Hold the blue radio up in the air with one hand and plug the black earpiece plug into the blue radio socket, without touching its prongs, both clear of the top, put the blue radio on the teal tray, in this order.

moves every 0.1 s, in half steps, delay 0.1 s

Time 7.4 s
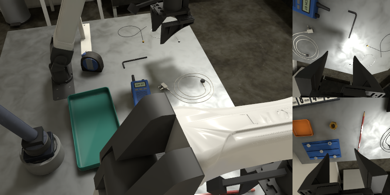C547 R542627290497600500475500597075 L505629433498600499475500597075

hold
R494500510502496500500
R485502524505488497500
R470504546509474494500
R456502572514462489500
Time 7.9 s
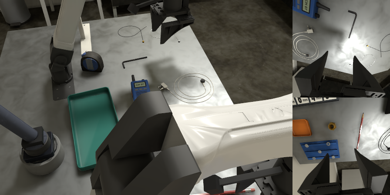C547 R540628292498600501471498596075 L505629433498600499475500597075

R444502593519452485500
R440502601521448485500
R436504602521446487500
R434504602521446487500
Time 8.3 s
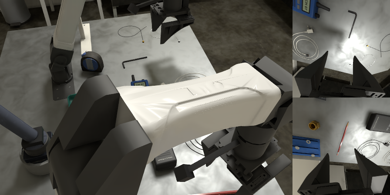C547 R530629310504599514442491581075 L505629433498600499475501597075

R434504604521446487500
R432504604521446485500
R434504602521446485500
R435504600520448487500
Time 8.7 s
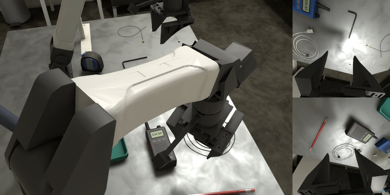C547 R518630329506596529417488555075 L505629433498600499475501597075

R437504599520448487500
R436506602521446487500
R433516598521448487500
R433532598520448487500
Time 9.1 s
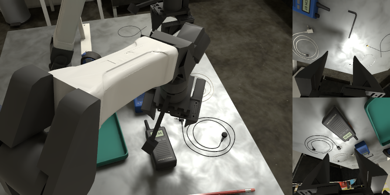C547 R506631348501590543403491522075 L505629433498600499475501597075

R437542589516452488500
R446544577514458489500
R460536555510468491500
R473524535507480496500
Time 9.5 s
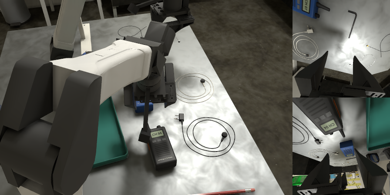C547 R496637364495585552400498492075 L505629433498600499475501597075

R484514518504490499500
hold
R497506503
hold
hold
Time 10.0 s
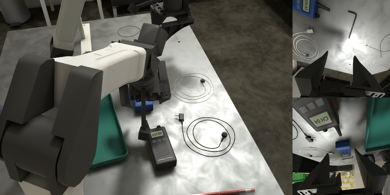C547 R493639368493584554401500487075 L505629433498600499475501597075

R499506502
R497514507499496502500
R493526514499496504500
R490540527501496506500
R494550536502498508500
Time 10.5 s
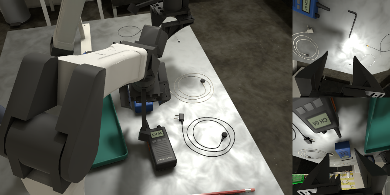C547 R493642368491584553401498486075 L505629433498600499475501597075

R492552537
R493546532
R494530526
R496516519
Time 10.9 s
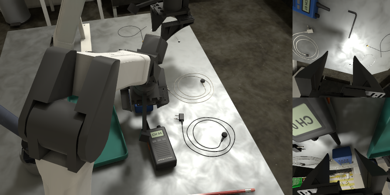C547 R492651374488584553401495485075 L505629433498600499475501597075

R498508511
hold
hold
R499502504500502500467
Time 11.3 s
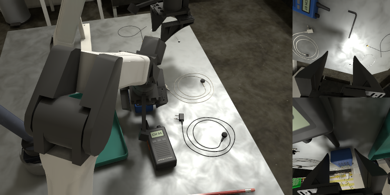C547 R491653376487583554401495484075 L505629433498600499475501597075

hold
R499504502500500500500
hold
R499502502
R500492498
R501478494
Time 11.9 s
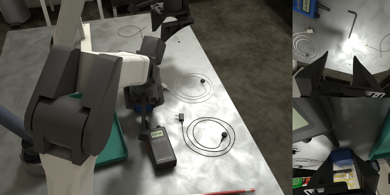C547 R491652376488583554401495485055 L505629433498600499475501597075

R503454485500502498500
R513430476501506496500
R535414467505512488500
R556408460508520482500 L501500498500500500495
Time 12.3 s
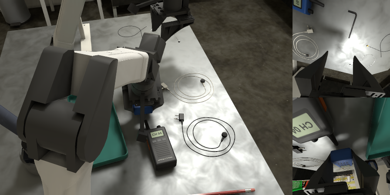C547 R492647370489586550401495488055 L505629433498600499475501597075

R569412453507526478500 L504502483500502500500
R572422442505530476500 L510504465498504500482
R573440435502532475500 L516508430496510501500
R571454434502532475500 L522512404494514501485
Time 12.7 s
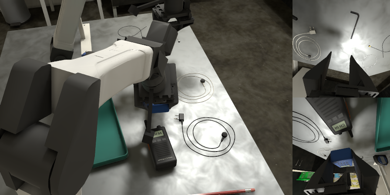C547 R504634359510586550400508505055 L506630429498600498477501597055

R573464433502532475500 L527512387494514499500
R576466431502534473500 L528512382494514499500
R580466430502534473500 L527512380494516499500
R579466434504534472500 L527514380494516501500
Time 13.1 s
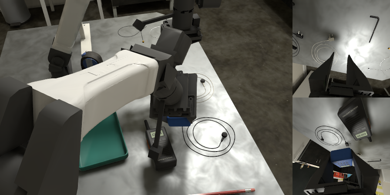C547 R517631344532585541406523524055 L510632408497600495486505599040

R581466433503534470500 L527514379494516501500
R579466434503532470500 L526514377494516501497
R581466433503532470500 L523520379494516501500
R577466436503530470500 L523532388494514501500
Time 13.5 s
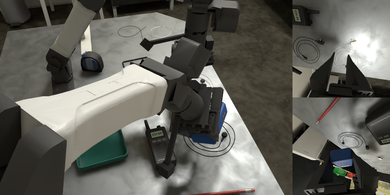C547 R530628330551581530417537542055 L516634385497600491497509600037

R564470450502526475500 L518544403494512501500
R549472466504518481500 L516550420497510503500
R533474484505510485500 L510542446499508502500
L509526467
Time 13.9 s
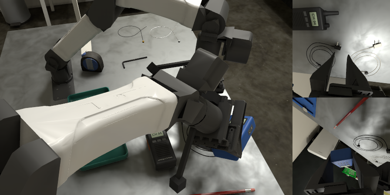C547 R539627320562576521428545552055 L520642369495599489505512599037

L502512483
hold
L501504496498500500500
hold
hold
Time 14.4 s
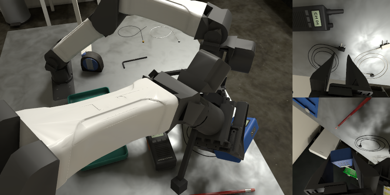C547 R539627319563575520428546552055 L520644366495599488506512599037

hold
L501512496500504498500
L501522494499506496500
L499532494499508496500
L499532494499508494500
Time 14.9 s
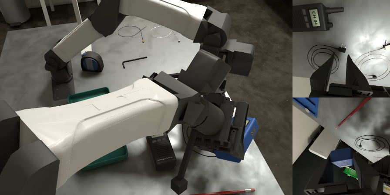C547 R539627319563575520428546552055 L520647365496599488508512599037

L501528496497508495500
L501522496
L501512496
L502508500
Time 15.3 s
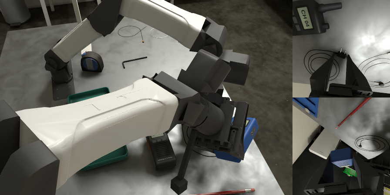C547 R539627319563575520428546552055 L520653365497599487512513598037

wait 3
L502508500
hold
hold
L502508500501500498476
hold
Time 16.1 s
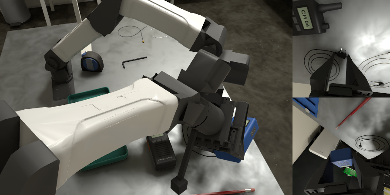C547 R539627319563575520428546552055 L520653365497599487512513598034

hold
hold
L498510500502502500500
L498502500500502500500
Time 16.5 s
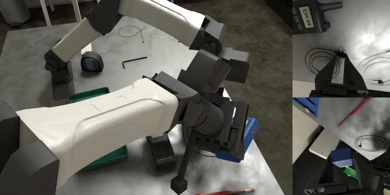C547 R539627319563575520428546552055 L521652365498599487512514598024

R507478511 L498478500497506497500
R496478519506500490500 L498446499491512490500
R479480532506498490500 L499410496485520481500
R458480549506496490500 L501388494478524476500
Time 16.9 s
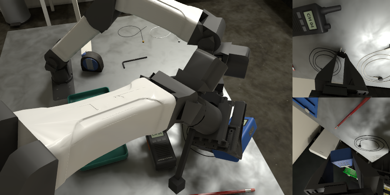C547 R538627321563575520428546552055 L520646365501599483517516597024

R440480559506494492500 L501380498476526475500
R433480563506494492500 L499382504476524475500
R431480564506496492500 L493390522477524475500
R433478565506496492500 L484398545477524475500
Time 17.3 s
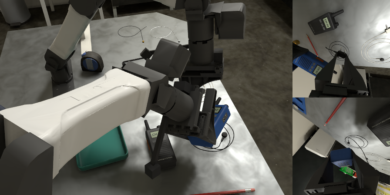C547 R524627330562575523426547548055 L521625365512594468535526590024

R434480567506496492500 L473406568478526476500
R431482566507494494500 L466412580478526476500
R427484567507494494500 L462422575478524478500
R429484566505496495500 L461438561481520482500
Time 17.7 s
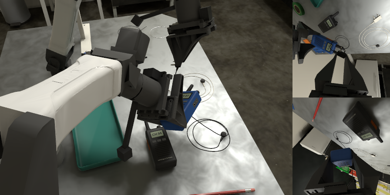C547 R510627341561575526424547545055 L517608378521586452554531579024

R429484566505496495500 L464466529485516487500
R429486566507496494500 L467500489490510492500
R427486567507494494500 L468526460
R427486567507494494500 L468538444
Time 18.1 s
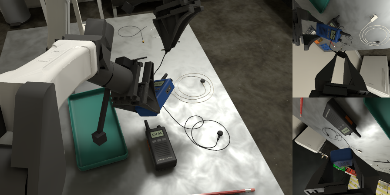C547 R495627351560575528422547541055 L510604381522580444563533571024

R436486560505496495500 L470540441
R454484548505498497500 L471540445
R475484533 L476532460
R490484519507500494500 L483520479
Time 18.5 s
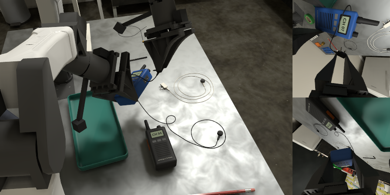C547 R483627360559575530420547538055 L505612370522579443563533570024

L490508492
L494502499
L496500499
hold
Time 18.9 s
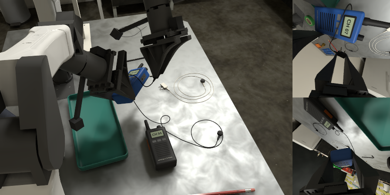C547 R482627361559575531420547538055 L503614369522579443563533570024

hold
hold
R502486500503502497500
R499484486500500500500
R493482461493498506500
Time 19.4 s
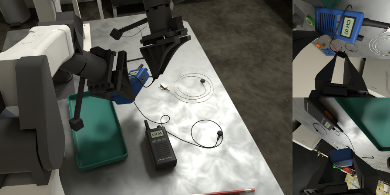C547 R482627360559575530420547537055 L503614369522579443563533570024

R486476442490498511500
R483474428489496513500
R487472427489496513500
R488474425487496513500
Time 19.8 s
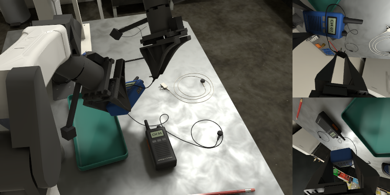C547 R479625348551583523415544531055 L503614369522579443563533570024

R491474426485496514500
R494476423485496514500
R496474423484496512500
R496474421484496512500
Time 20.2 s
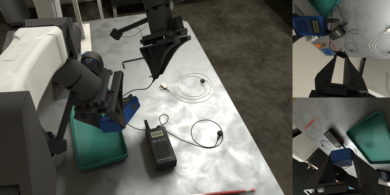C547 R477622333541590513410537523055 L503614369522579443563533570024

R495476425484496512500
R498482439488496511500
R498486457494496508500
R501490479499498502500
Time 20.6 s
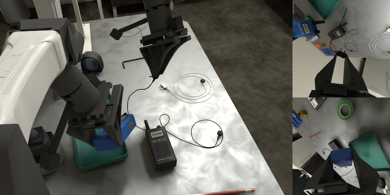C547 R475619320532594504406531516055 L503614369522579443563533570024

hold
R504494499
hold
hold
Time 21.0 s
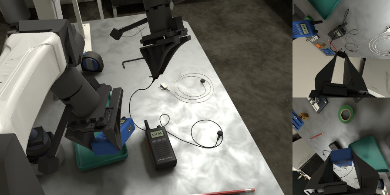C547 R475618318531595503406530515055 L503614369522579443563533570024

hold
R507490513507500496500 L500488500
R509482531513500493500 L499476502
R514472560522500489500 L499458502
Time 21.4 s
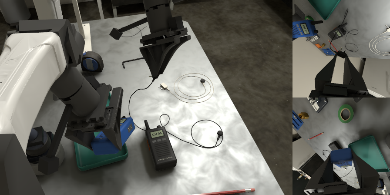C547 R475618319532595505406530516055 L503613369522579443563533570024

R521464588531500484500 L499444504
R522460602537500481500 L499436506
R523458606536500479500 L500440508
R519464605532504478500 L500454508
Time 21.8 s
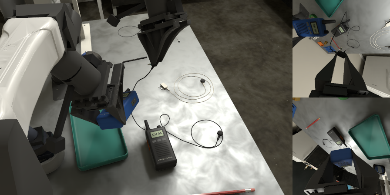C547 R478613334539590521409535521055 L503603370523579443563532570024

R517470605529508477500 L499468506
R512480602525512476500 L500482502
R511484596521514475500
R512486586515514478500
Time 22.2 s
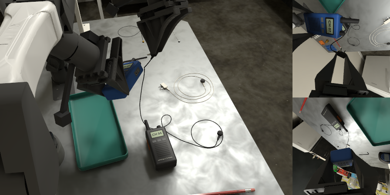C547 R480610352551580530415542531055 L503598371522579443563532570024

R515484572514512482500
R516484552
R516484531
R509484519
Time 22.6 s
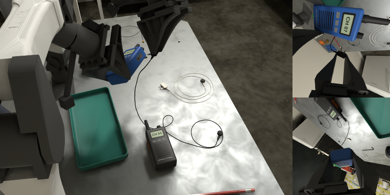C547 R481610362559575530420547537055 L503598371523579443563532570024

R509484512
hold
hold
hold
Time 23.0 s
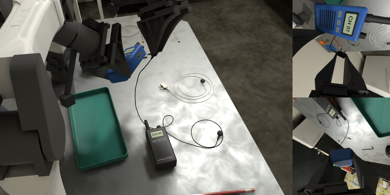C547 R481610363559575531420547537055 L503598371523579443563532570024

hold
hold
L494500501496500499500
L487504505491502498500
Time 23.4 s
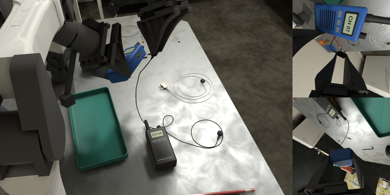C547 R481610363559575531420547537055 L503597371523579443563532570024

L480508509491502498500
L478508509491502498500
L481506507
L487504505
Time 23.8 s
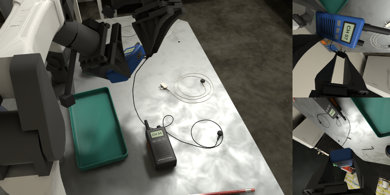C547 R481610363559575531420547537055 L499599372523576439564536568024

L492502502
L496500501
hold
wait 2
L497498503497500497500
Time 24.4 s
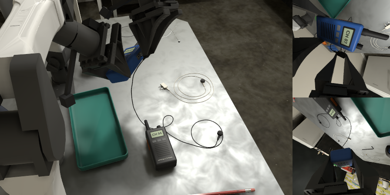C547 R481610363559575531420547537055 L498600373523576439564536568024

L495500503497498495500
L493502504
L492502502
R510484508507504494500 L492502502500500500500
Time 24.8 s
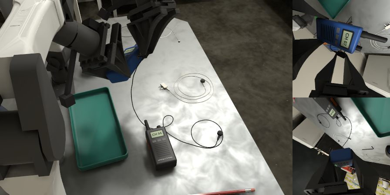C547 R481610363559575531420547537055 L497600373525575438564535568024

R514482507 L489504505500500502500
R525474500507508488500 L478510509502498510500
R536468496508510484500 L465516510504500516500
R540466495508512482500 L463516511504500518500
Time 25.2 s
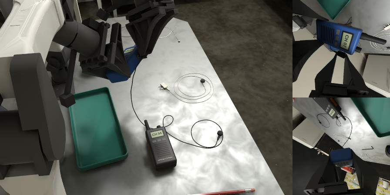C547 R481610363559575531420547538055 L496601374525575438564535568024

R539464493 L462518511507500519500
R539464493508512482500
R539464493
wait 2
R554452485508518473500 L443524518509498529500
R571438477509524467500 L422534525513498538500
R589422467511530458500 L396540531516498550500
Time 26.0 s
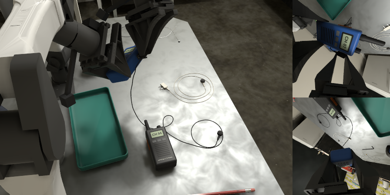C547 R482610363560574531421548538055 L495601374524575439564536568024

R608408454510536448500 L370548541521496563500
R624394442510542440500 L345556547527496578500
R640378430510548432500 L322558557530496590500
R650366421511552425500 L307560562533496597500
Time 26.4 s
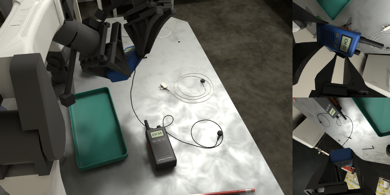C547 R483609363561573531422548539055 L494601374524576439564535568024

R657358415512556421500 L304558559534496599500
R656358414
R656358414512556421500
hold
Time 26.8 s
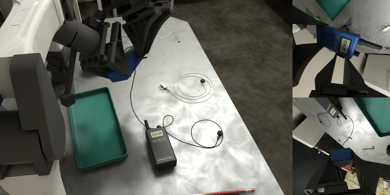C547 R483609363561573531422549539055 L493602375524575439564535568024

hold
L305558561535494603510
L305558561535494603508
L306556558534496601500
L308552556
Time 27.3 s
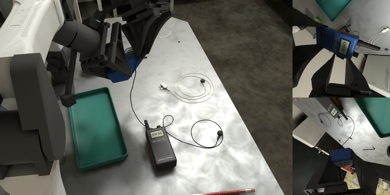C547 R484609363562573530422550538055 L493603375523576439563536569033

hold
L311552559
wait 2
R655362416 L314552555
R657368415 L316552556
R656382414515554424500 L324554556
R653398408516546430500 L330554555533496595509
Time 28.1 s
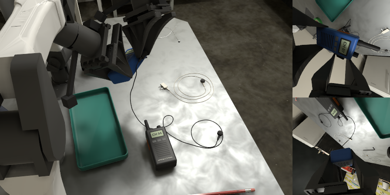C547 R484610363562573530422550538055 L493604375522577440563536569033

R641420394513532441500 L335554558534496593500
R626442382510516455500 L338554563538498590526
R610470367503504469500 L346556578545502584500
R599498361495498479500 L350548585545504578511
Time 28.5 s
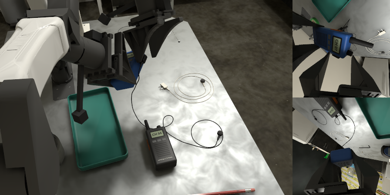C547 R485613360552571548415544529055 L495608376520579443559537572067

R590522353486500485500 L362544593549506567500
R582544351481500490500 L367536587545506561500
R573560359476500493500 L373528580540506556500
R561564383479500497500
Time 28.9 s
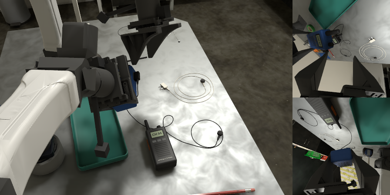C547 R486621347528573562406534503055 L491612382512588453556533576075

R522548429486492503500
R499522469495488505500
R502500491
hold
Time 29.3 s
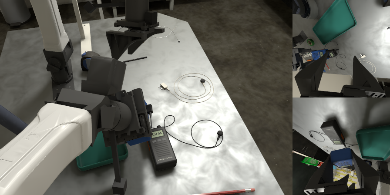C547 R490631334523580555405531495055 L480613387495592461551536578075

R505488505
hold
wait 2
R495490512506498501500
R477496516506494507500
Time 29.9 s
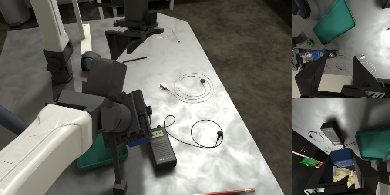C547 R490631334523580555405531495055 L479613388494592461550536578075

R452506524504488516500
R430516533504482524500
R417522538503480530500
R415522541504480532500
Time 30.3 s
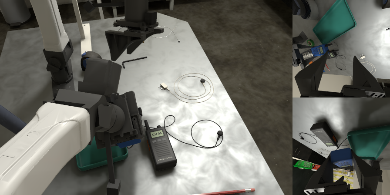C547 R481634335511583555403521487055 L479613388494592461550536578075

R419520542505482530500
R429518539506484525500
R450510532508488517500
R471502525509492510500
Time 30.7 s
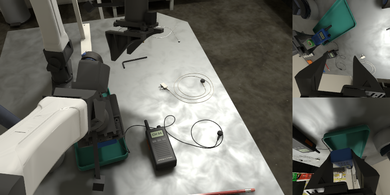C547 R466640340488585552403501476055 L479613388494592461550536578075

hold
hold
hold
R496494517
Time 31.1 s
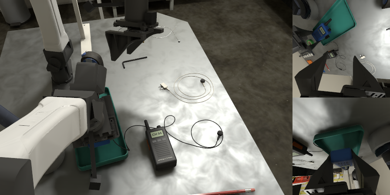C547 R463642341482584551404497473055 L479613388494592461550536578075

R494502516
R493514514509498502500
R495522514507498503500
R495526512
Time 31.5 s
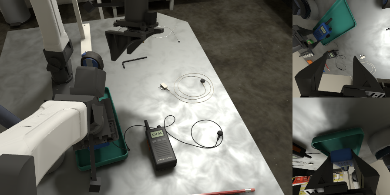C547 R462645340482584552404496473055 L479613388494592461550536578075

R495522512504498501500
R498516509504500501500
R498510509504500501500
R498504509
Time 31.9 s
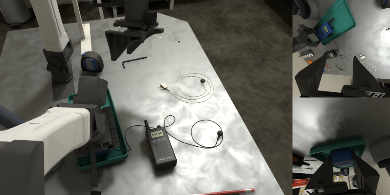C547 R462651339481585550404495473055 L479613388494592461550536578075

R499502506
hold
R497500503500500500500
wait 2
R500500502500500500515
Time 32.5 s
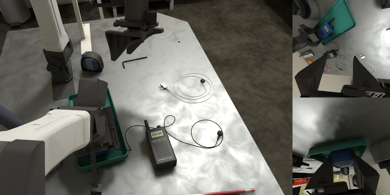C547 R462651340481584551404495473055 L479613388494592461550536578075

hold
hold
hold
R500498502
R501490498
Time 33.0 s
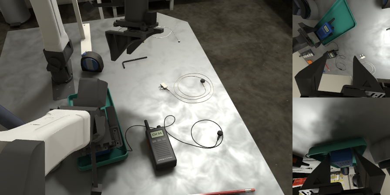C547 R462651340481584551404495473070 L479613388494592461550536578075

R502476489
R504448483
R507418478500500500504
R509394479
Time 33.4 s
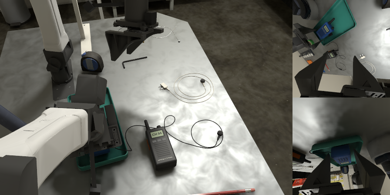C547 R462646337481584550404495473070 L479613388494592461550536578075

R508388480
R506404482
R503428485
R502460489
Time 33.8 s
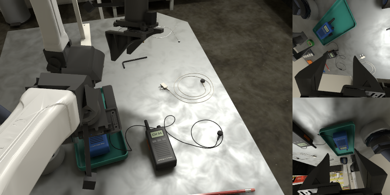C547 R464627334481584551404495473074 L479613388494592461550536578075

hold
hold
hold
hold
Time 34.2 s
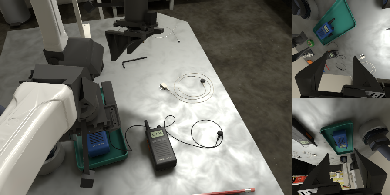C547 R464624333481585550404495473074 L479613388494592461550536578075

hold
hold
hold
hold
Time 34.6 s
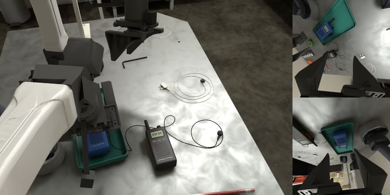C547 R464624333481585550404495473074 L479613388494592461550536578075

hold
hold
hold
hold
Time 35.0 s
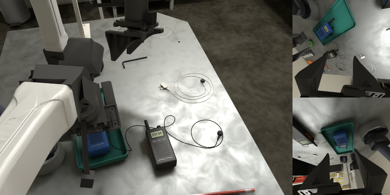C547 R464624333481585550404495473074 L479613388494592461550536578075

done
